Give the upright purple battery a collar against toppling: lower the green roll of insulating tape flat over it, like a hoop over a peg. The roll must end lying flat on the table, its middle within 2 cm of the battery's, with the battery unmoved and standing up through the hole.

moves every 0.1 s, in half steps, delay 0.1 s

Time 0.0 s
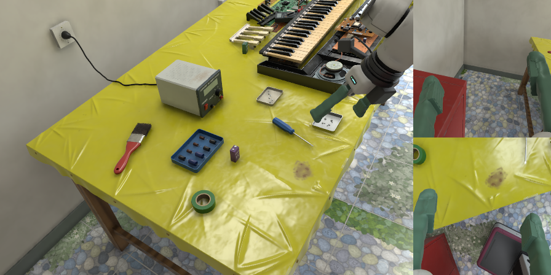C543 R554620384463590524590527535100e605546416 L520617215408507540535465587100e627611212

hold
R486498500503496500500
R462498499503488500500
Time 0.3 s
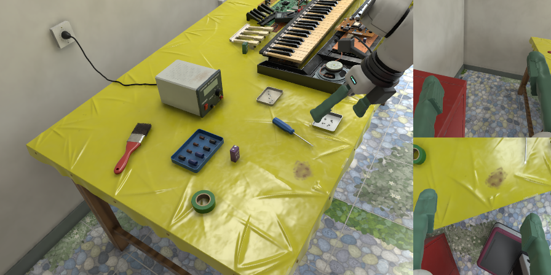C543 R553620384463590524589527536100e605547416 L520617215408507540535465587100e627611212

R438498498506480500500
R418496496508472497500
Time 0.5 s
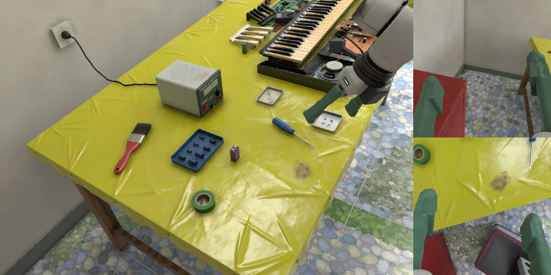C543 R547619384462589523586526543100e604553416 L520617215408507540535465587100e627611212

R409494493507468496500
R406492491507466496500
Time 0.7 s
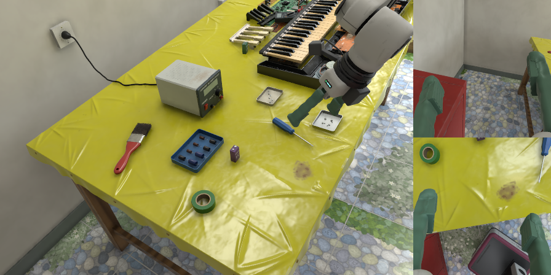C543 R537619383461590521581523554100e600562413 L520617215408507540535465587100e627611212

R408492489507466496500
R409492491507466496500
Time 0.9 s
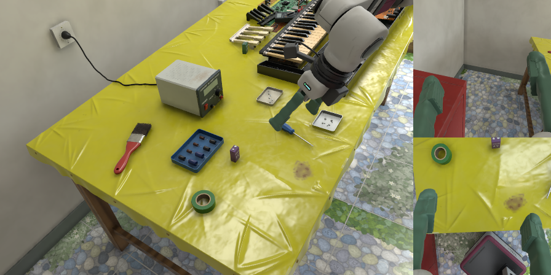C543 R526618382461590518574519565100e594569410 L520617215408507540535465587100e627611212

R408494492507468496500
R405494492507468496500
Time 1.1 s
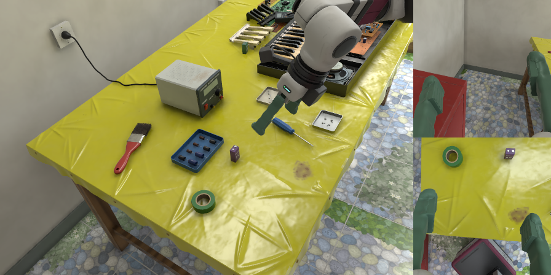C543 R519617381461591516568517572100e591572408 L520617215408507540535465587100e627611212

R404492494507466496500
R404492494508466497500
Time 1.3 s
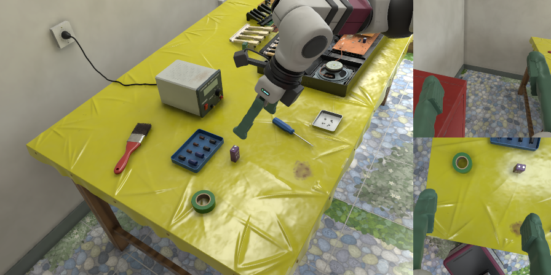C543 R508617380462592513558513580100e583576402 L520617215408507540535465587100e627611212

R404492494508468497500
R405492495511470497500
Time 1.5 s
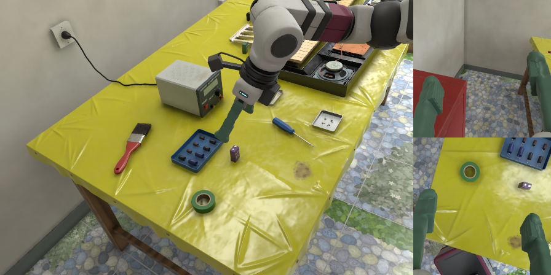C543 R495616379463592510545509589100e571578393 L520617215408507540535465587100e627611212

R416492495511472497500
R435492496510476498500
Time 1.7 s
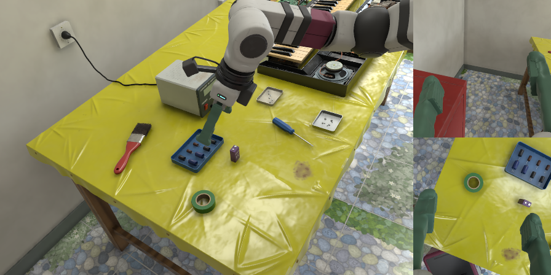C543 R485615378464593509535505594100e563576387 L520617215408507540535465587100e627611212

R456494497508482500500
R472494498507488501500
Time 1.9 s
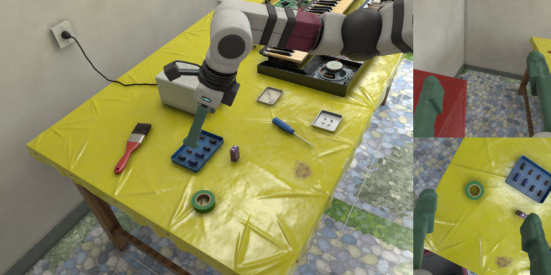C543 R480615378464593509528502596100e558574383 L519617215408507540535464587100e627611212

R483496500504494501500
hold
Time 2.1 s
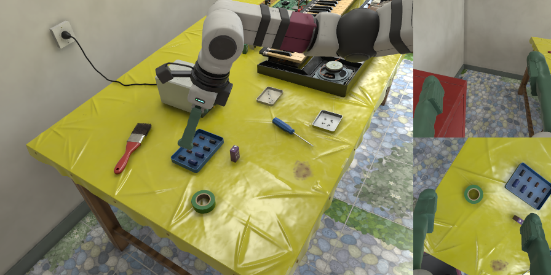C543 R478614378464593509525500597100e557573381 L520617215408507540535465587100e627611212

hold
hold
hold
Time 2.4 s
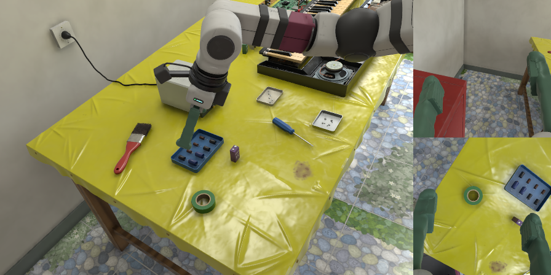C543 R478614378463593509525500597100e557573381 L520617215409507540535465587100e626611212

R501504501
R500510500e501510501 L500498500e503508494
R500516500e500518500 Le503514491
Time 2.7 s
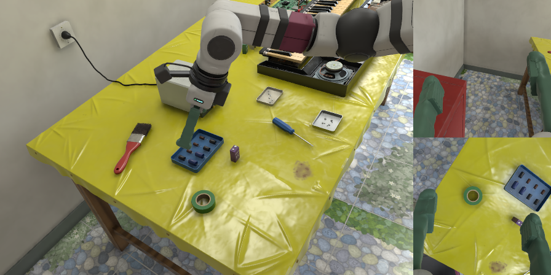C543 R478615378463593510525500597100e557574381 L520617215409507540535465587100e626611212

R500518500e500520500 Le504518490
R500520500e500522500 Le503518489
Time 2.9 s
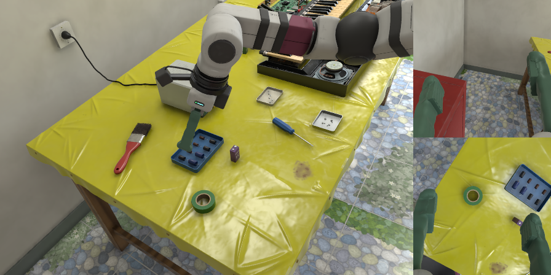C543 R478617378463593509525500597100e557576381 L520617215408507540535464587100e627612211

R500526500e500528500 Le504522487
R500530500e500532500 Le504524484
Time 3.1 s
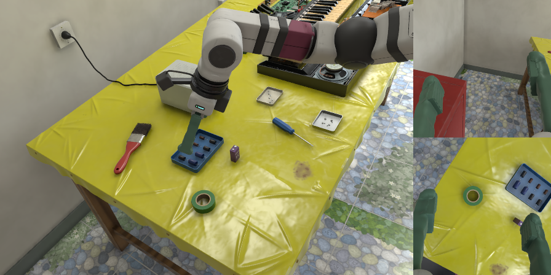C543 R478619378463593509525500597100e557578381 L519617215409507540535465587100e627614210

R500534500e500534500 Le502526483
R500536500e500536500 L500498500e502526480
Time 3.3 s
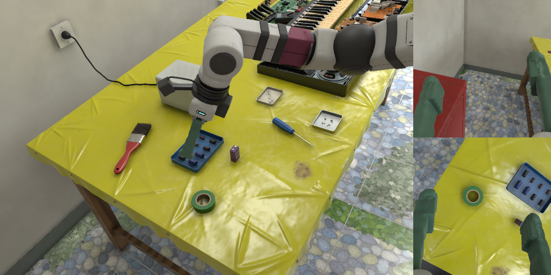C543 R478623378463593510525500597100e557583381 L520617215408507540535465587100e628618207

R500538500e500540500 Le501528479
R501540499e500542500 Le500528477
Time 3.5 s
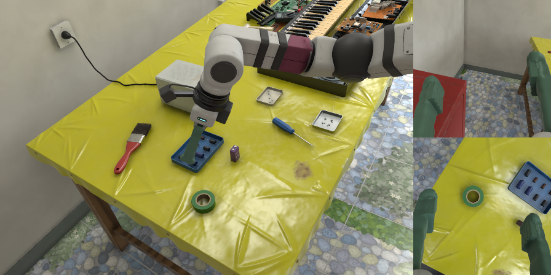C543 R478627378463593509525500597100e557586381 L520616215408507540535464587100e628620206

R501540499e500542500 Le498526476
R500542500e500542500 Le498526476
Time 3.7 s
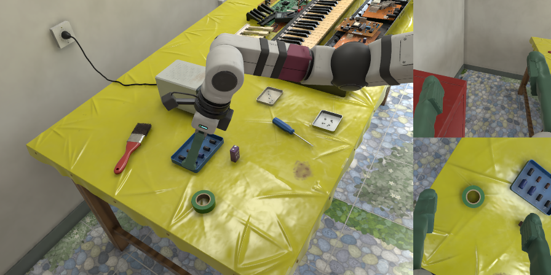C543 R478631378463593510525500597100e557590381 L519616215408507540535465587100e628623204

R500544500e500542500 Le497524475
R500542500e500542500 Le497522475
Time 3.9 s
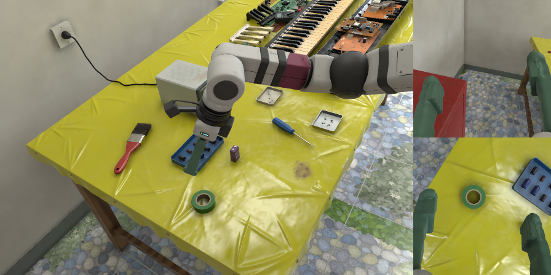C543 R478637378463593510525500597100e557597381 L520616215408507540535465587100e627627199

R500542500e500542500 Le497522475
R500540500e500542500 Le495520473
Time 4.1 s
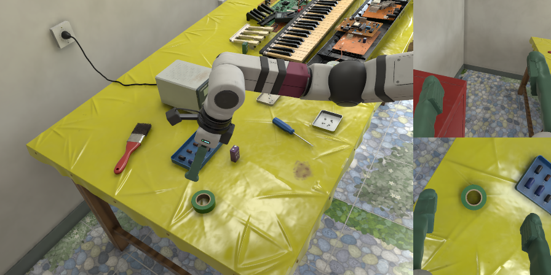C543 R478642378463593509525500597100e557602381 L519616215408507540535465587100e627630197

R500538500e500540500 Le495520473
R500536500e499538501 Le495518473
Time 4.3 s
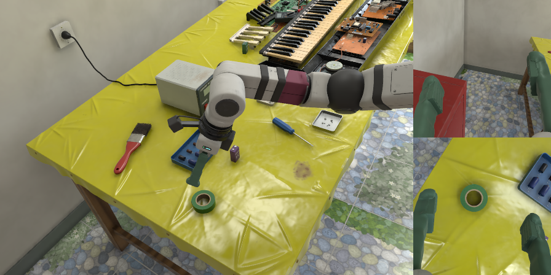C543 R478645378463593510525500597100e557604381 L519616215408507540535465587100e626631195

R500534500e501536501 Le495516476
R500530500e501532501 Le495512479
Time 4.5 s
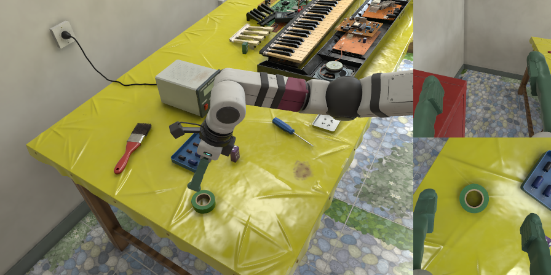C543 R478651378463593509525500597100e557611381 L519616215408507540535464587100e625634191

R501526501e500528500 Le497510483
R501522501e500524500 L501502501e497508486
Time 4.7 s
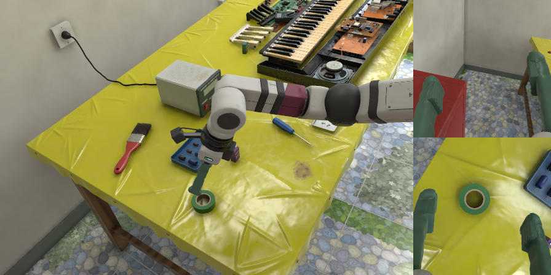C543 R478653378463593509525500597100e557612381 L519616215408507540535465587100e625634190

R500520500e500520500 Le497508489
R500516500e500514500
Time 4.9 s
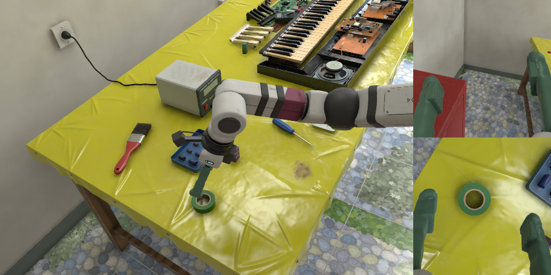C543 R478656378463593509525500597100e557616382 L520617215408507540535465587100e625635187

R500510500e500510500
hold
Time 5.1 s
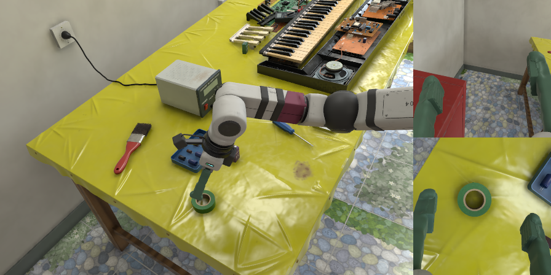C543 R478657378463593509525500597100e557617382 L520616215408507540535464587100e624636187

hold
R500500500
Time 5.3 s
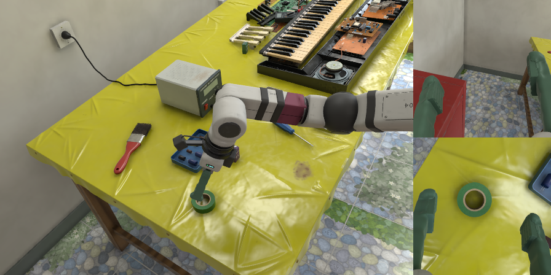C543 R478658378463593509525500597100e557617382 L520616215408507540535465587100e624636186

hold
hold
R500504500500500500482
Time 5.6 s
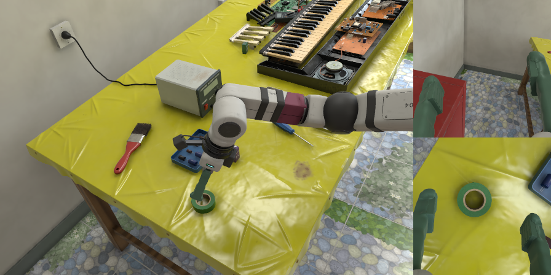C543 R478658378463593510525500597100e557617382 L520616215408507540535465587100e624636187

R494522497
R489542495500498500500
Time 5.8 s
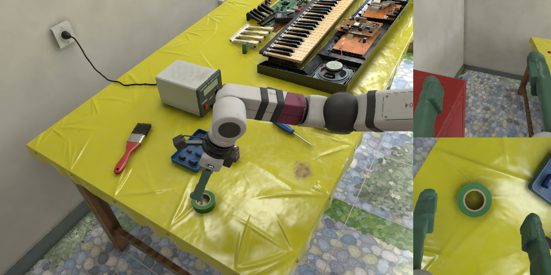C543 R478659378463592510525500597100e556618381 L520616215408507540535465587100e624636187

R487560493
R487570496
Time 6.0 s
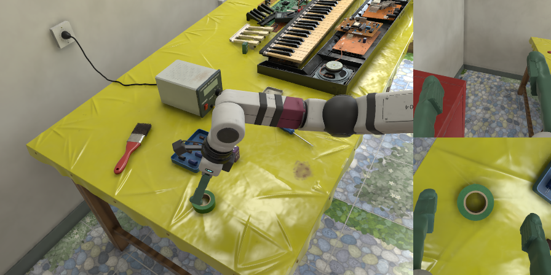C543 R476664377463593509524500597097e556619378 L520616215408507540535465587100e624636187

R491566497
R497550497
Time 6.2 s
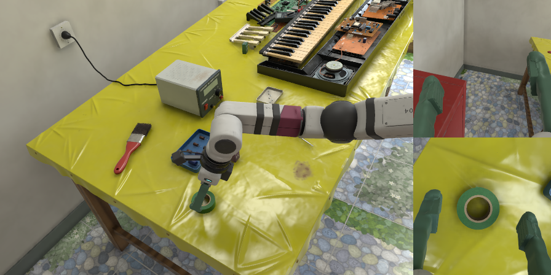C543 R475672377464593509524500597082e555621376 L520617215408507540535465587100e624636187

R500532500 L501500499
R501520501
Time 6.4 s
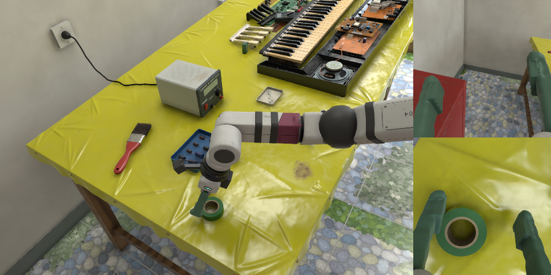C543 R475677376464593509524500597082e555622374 L520617215408507540535465587100e624636187

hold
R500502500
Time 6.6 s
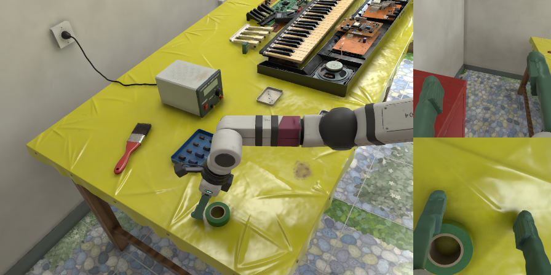C543 R475679377463593509524500597082e555622374 L520617215408507540535465587100e624636187

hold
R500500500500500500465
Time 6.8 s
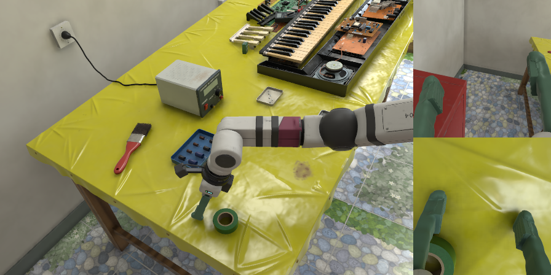C543 R475679377463593509524500597082e555622374 L520617215408507540535465587100e624636187

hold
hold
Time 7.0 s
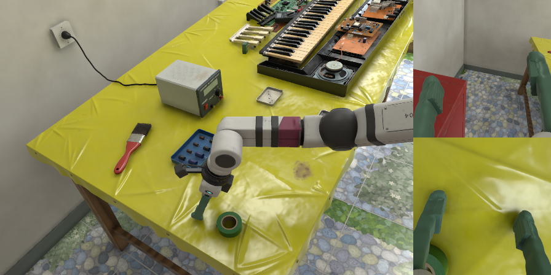C543 R475679377463593509524500597082e555622374 L520617215408507540535465587100e624636187

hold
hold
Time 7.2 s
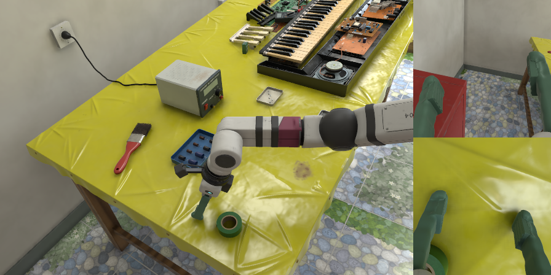C543 R475679377463593509524500597072e555622374 L520617215408507540535465587100e624636187

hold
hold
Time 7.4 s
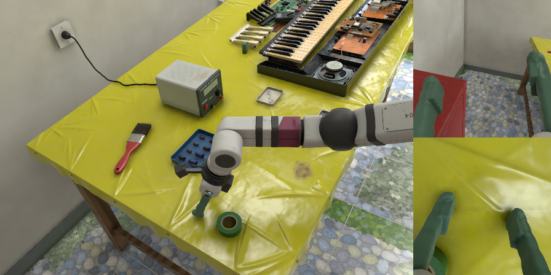C543 R475679377463593509524500597059e555622374 L520617215408507540535465587100e624636187

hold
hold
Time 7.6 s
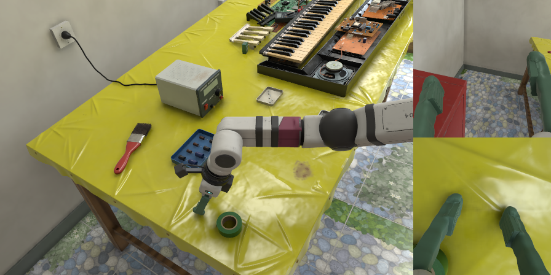C543 R475679377463593509524500597047e555622374 L520617215408507540535465587100e624636187

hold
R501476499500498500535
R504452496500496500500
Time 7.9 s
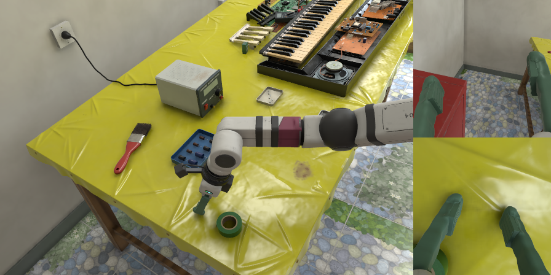C543 R475679377463593509524500597047e555622374 L520617215408507540535465587100e624636187

R521438478499492499500
R539436457500490497500
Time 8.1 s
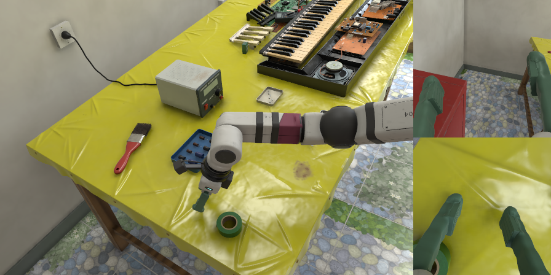C543 R476672376463593508522500598052e557622377 L520617215408507540535465587100e624636187

R557454438500488497500
R566480428500490497500
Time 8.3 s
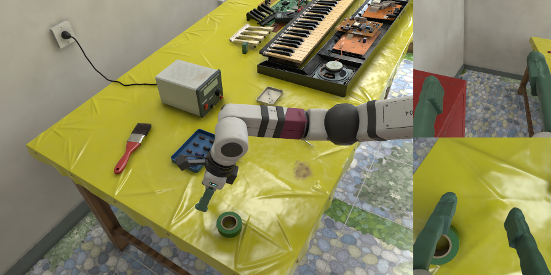C543 R481665370463593507518500598068e560624380 L520617215408507540535465587100e624636187

R557502438498492496500 L500500500
R539512457498494496500
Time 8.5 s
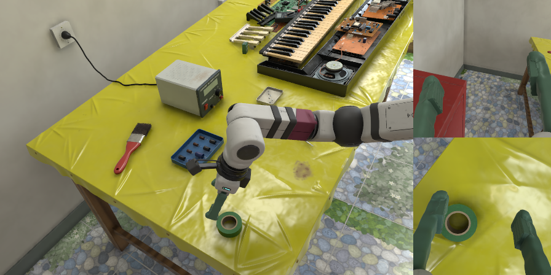C543 R488664362463593506514500599082e563628380 L520617215408507540535465587100e624636187

R519510477
R506504494499498499500
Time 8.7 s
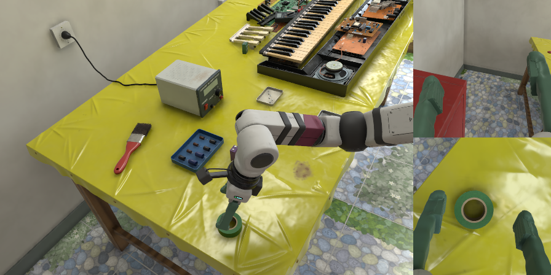C543 R492665358464593505512500599082e564630379 L520617215408507540535464587100e624636187

hold
R500500500
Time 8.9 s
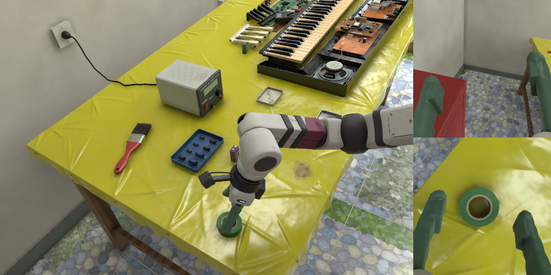C543 R492665358464593504512500599082e565630379 L520617215408507540535465587100e624636187

R500502500
R497524500
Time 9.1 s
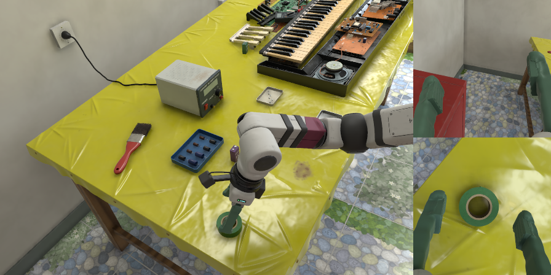C543 R492665358464593504512500599082e564630379 L520617215408507540535465587100e624636187

R496546502
R497552500
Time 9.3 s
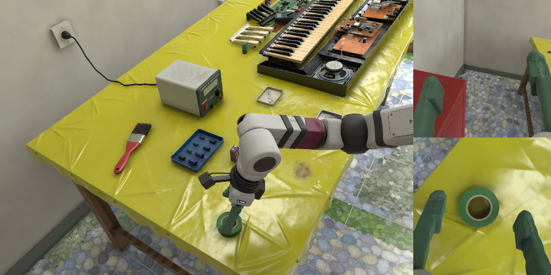C543 R492668358464593504512500599082e565631378 L520617215408507540535465587100e624636187

R499548501
R500536500
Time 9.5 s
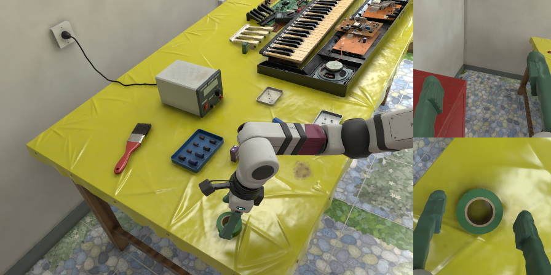C543 R491675358465593504512500599082e566634377 L520617215408507540535465587100e624636187

R501522499
R500508500
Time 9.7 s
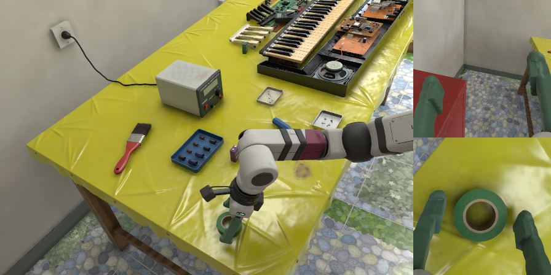C543 R491678358465593504512500599082e567635376 L520617215408507540535465587100e624636187

hold
hold
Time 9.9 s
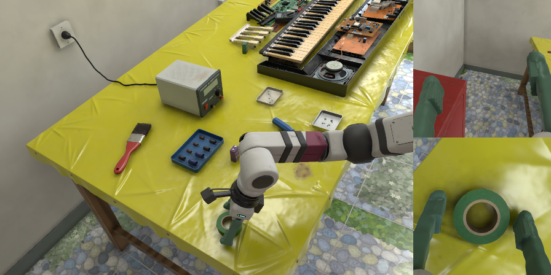C543 R491679358464593504512500599082e567635376 L520617215408507540535465587100e624636187

R500500500500500500465
hold
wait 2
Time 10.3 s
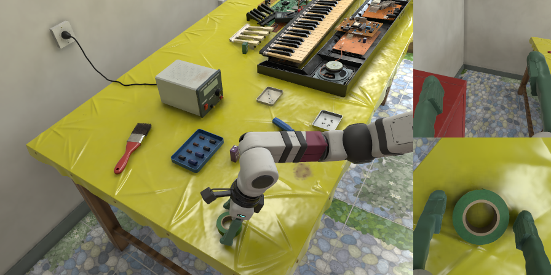C543 R491679358464593504512500599082e567635376 L520617215408507540535465587100e624636187

hold
hold
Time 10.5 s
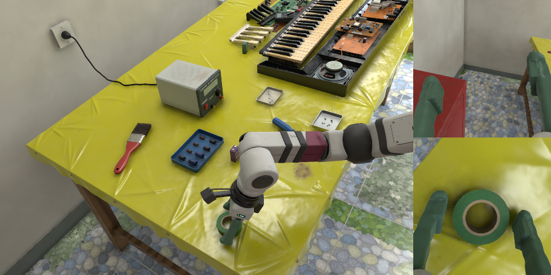C543 R491679358464593504512500599072e567635376 L520617215408507540535465587100e624636187

hold
hold
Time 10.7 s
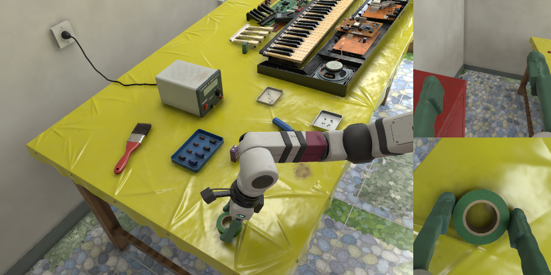C543 R491679358464593504512500599060e567635376 L520617215408507540535465587100e624636187

hold
hold
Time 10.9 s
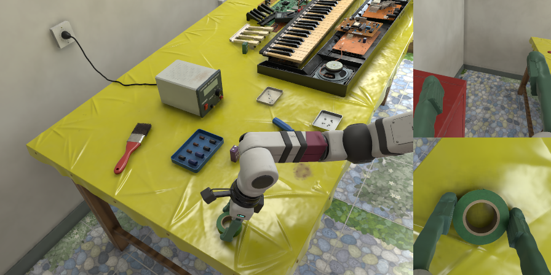C543 R491679358464593504512500599059e567635376 L520617215408507540535465587100e624636187

hold
hold
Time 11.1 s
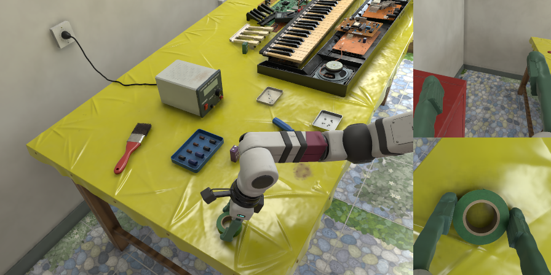C543 R491679358464593504512500599059e567635376 L520617215408507540535465587100e624636187

R501482501
R501462501500502500500
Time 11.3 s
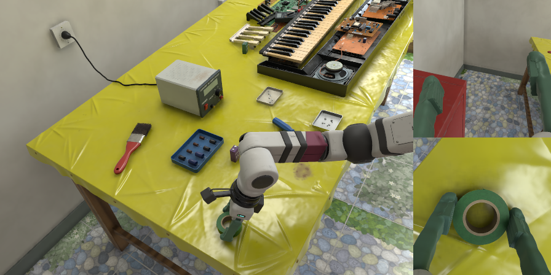C543 R491679358464593504512500599059e567635376 L520617215408507540535465587100e624636187

R500442511500506500500
R502432527500512500500
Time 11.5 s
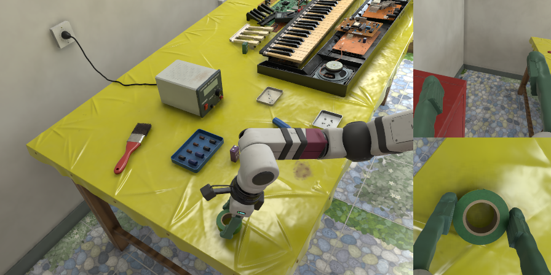C543 R491675358464593504512500599059e566634377 L520617215408507540535465587100e624636187

R505440555500516500500
R507456582500520500500
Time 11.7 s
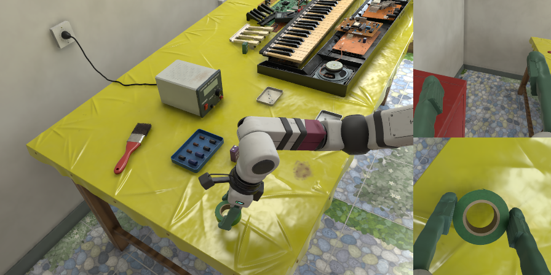C543 R491668361464593506517500599059e565630380 L520617215408507540535465587100e624636187

R509474597500522497500
R509486603501520499500
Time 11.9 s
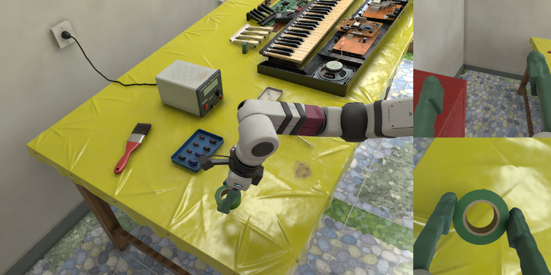C543 R492662373465593509526500597059e567623388 L520617215408507540535465587100e624636187

R508494605500520500500
R509498603500522500500
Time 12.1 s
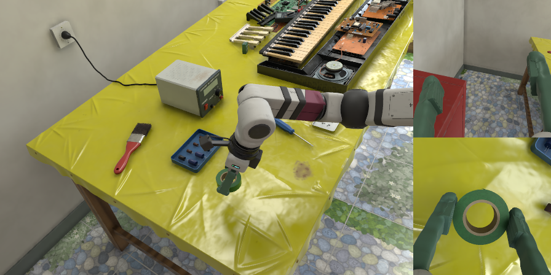C543 R493661384467594512533500594059e569619394 L520617215409507540535465587100e624636187

R511500602501522501500
R511502599501520501500
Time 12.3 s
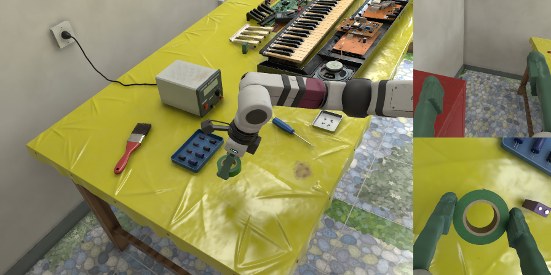C543 R494660393468594513540500592059e570618395 L520617215409507540535465587100e624636187

R507506585501516501500
R506508566501514501500
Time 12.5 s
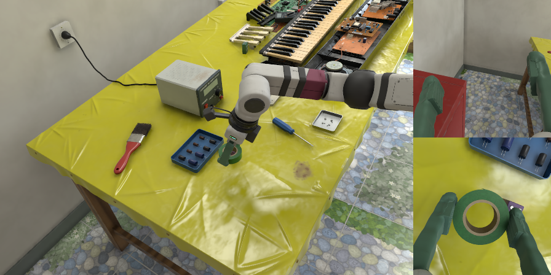C543 R496661406469594516548501588059e572614399 L520617215408507540535465587100e624636187

R504510542503510500500
R502510524501506499500
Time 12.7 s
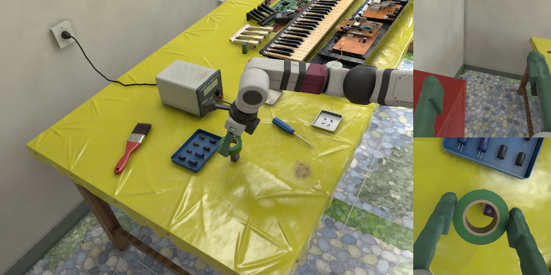C543 R496662413469593518552501585059e572613400 L520617215408507540535465587100e624636187

R500508511
hold
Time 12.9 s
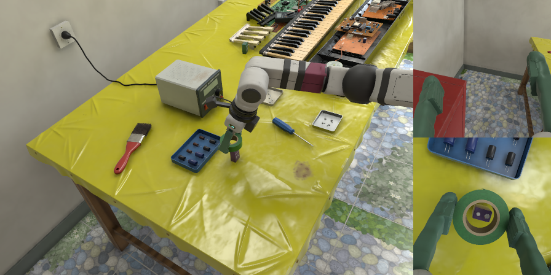C543 R496663415470594519553500585059e572613399 L520617215408507540535465587100e624636187

hold
hold
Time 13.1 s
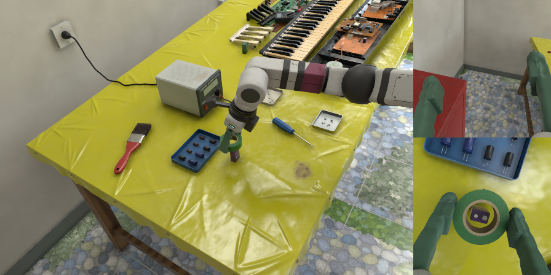C543 R496663415470594519553500584059e572613399 L520617215408507540535465587100e624636187

R506504497
R511510497
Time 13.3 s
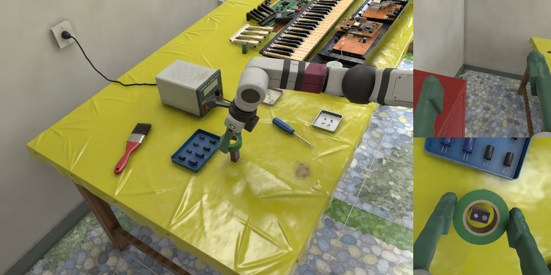C543 R497664415470594519554500584059e573613399 L520617215408507540535465587100e624636187

R510512498
R506514500
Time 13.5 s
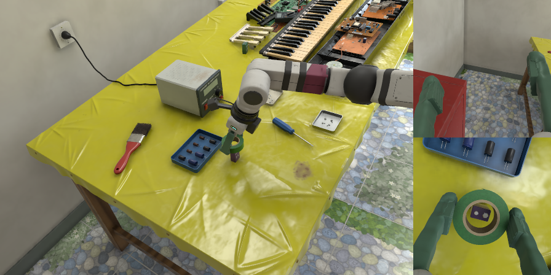C543 R498665415470594519554500584059e574614400 L520617215408507540535465587100e624636187

R503518500
R501524501
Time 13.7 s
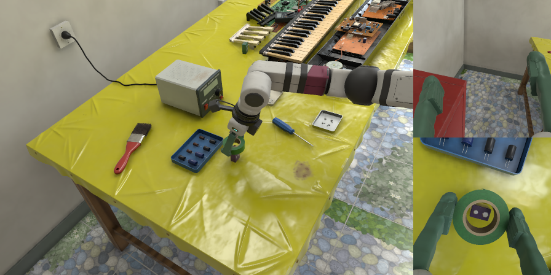C543 R498667415470594519553500585059e574614400 L520617215408507540535465587100e624636187

R500532500
R500538500
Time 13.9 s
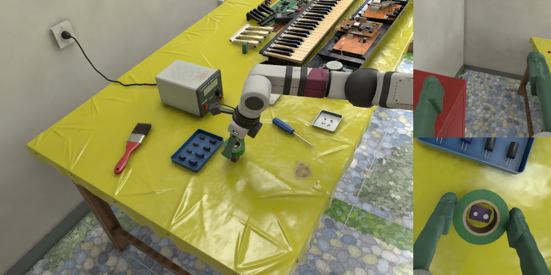C543 R498671415470594519553500585059e574616399 L520617215408507540535465587100e624636187

R500538500
R500534500
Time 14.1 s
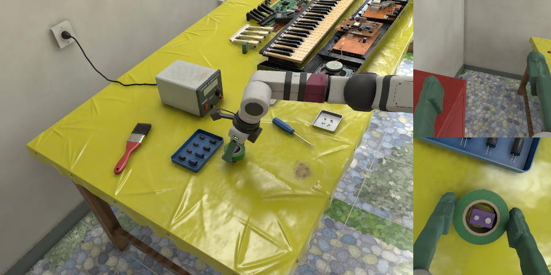C543 R498675415470594519553500585059e573618398 L520617215408507540535465587100e624636187

R500524500
R500516500
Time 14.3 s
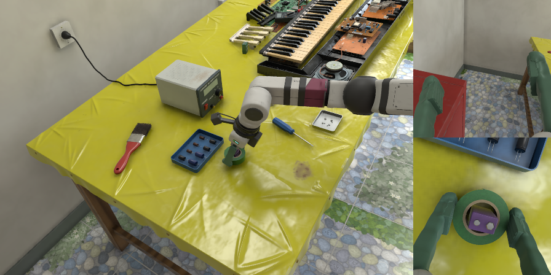C543 R498678415470594519553500585059e573619397 L520617215408507540535465587100e624636187

hold
R501502499
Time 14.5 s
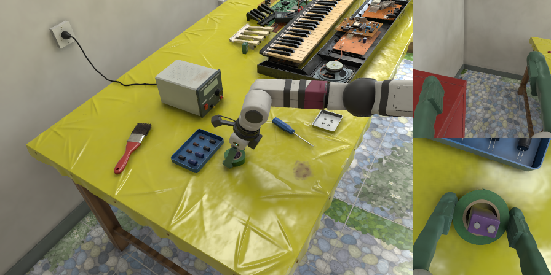C543 R498679415470594519553500585059e573620396 L520617215408507540535465587100e624636187

hold
hold
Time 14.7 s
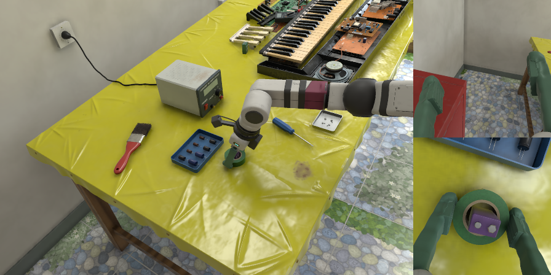C543 R498679415470594519553500585059e573620396 L520617215408507540535465587100e624636187

R500502500500502500521
hold
hold
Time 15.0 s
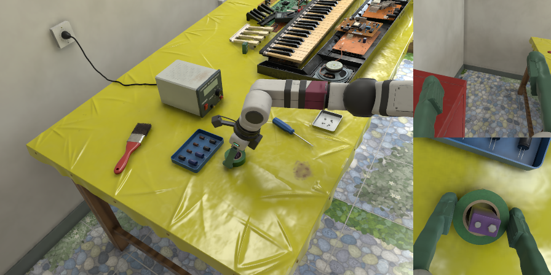C543 R498679415470593519554500584059e573620396 L520617215408507540535465587100e624636187

R499500501
hold
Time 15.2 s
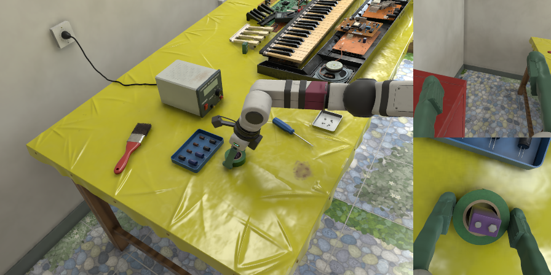C543 R498679415470594519554500584069e573620396 L520617215408507540535465587100e624636187

hold
R500496500
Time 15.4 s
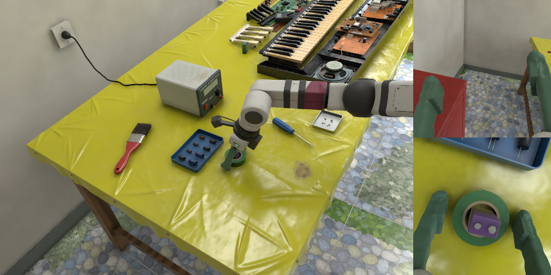C543 R498679415470594519554500584080e573620396 L520617215408507540535465587100e624636187

R500484500
R501464499
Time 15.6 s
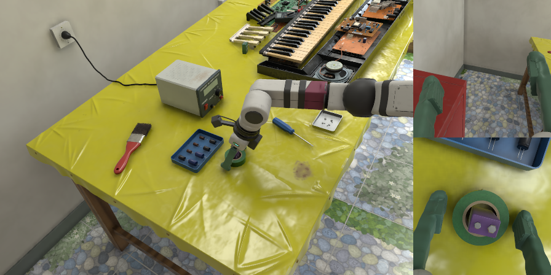C543 R498678415470594519554500584080e573619397 L520617215408507540535465587100e624636187

R504442498
R508422497
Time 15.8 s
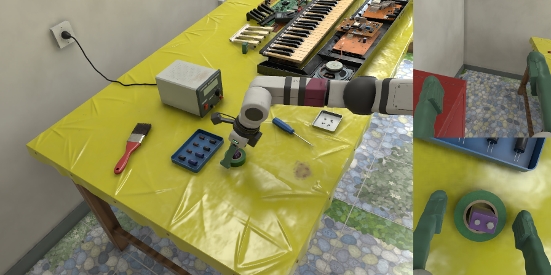C543 R498675415470593519554500584080e574618398 L520617215408507540535465587100e624636187

R511414494
R511418491
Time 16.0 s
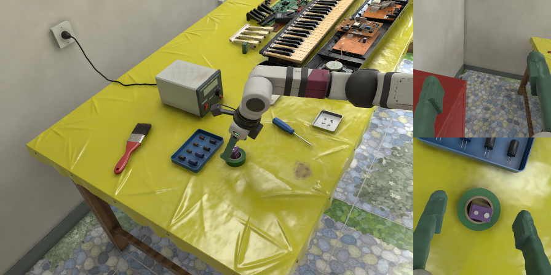C543 R499667415470593520554500584080e575615400 L520617215408507540535465587100e624636187

R510434493
R507454496
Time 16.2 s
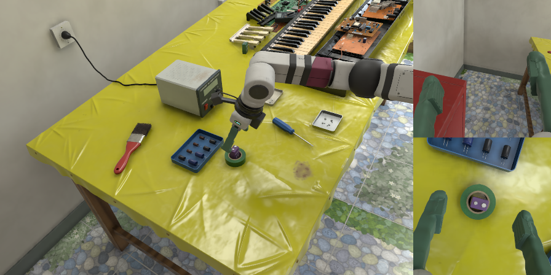C543 R500656413470593520554500584080e577609404 L520617215408507540535465587100e624636187

R503476497
hold
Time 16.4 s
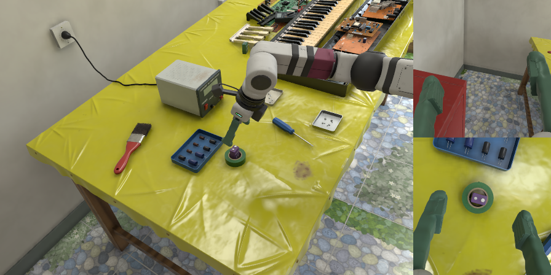C543 R501651413470593519554500584080e577607404 L520617215408507540535465587100e624636187

hold
hold
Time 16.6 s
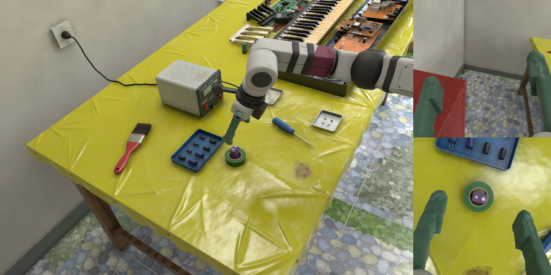C543 R501651413470593519554500584080e577607404 L520617215408507540535465587100e624636187

hold
hold
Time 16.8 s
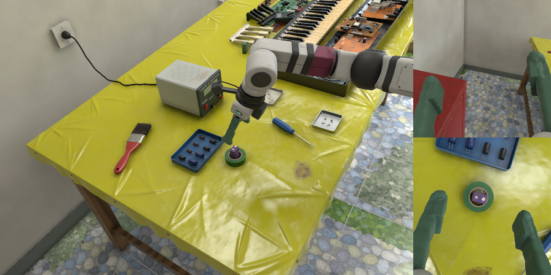C543 R501651413470593519554500584080e577607404 L520617215408507540535465587100e624636187

hold
hold
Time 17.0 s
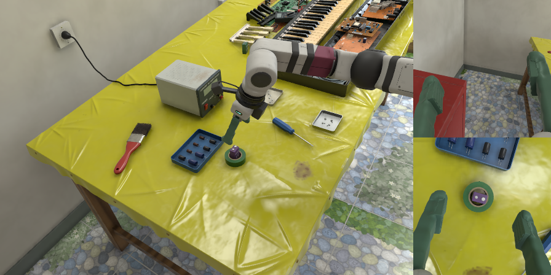C543 R501651413470593519554500584080e577607404 L520617215408507540535465587100e624636187

hold
hold
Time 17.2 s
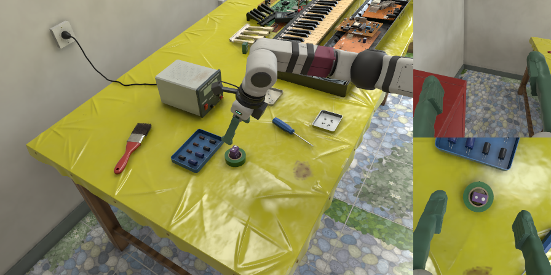C543 R501651413470593519554500584080e577607404 L520617215408507540535465587100e624636187

done
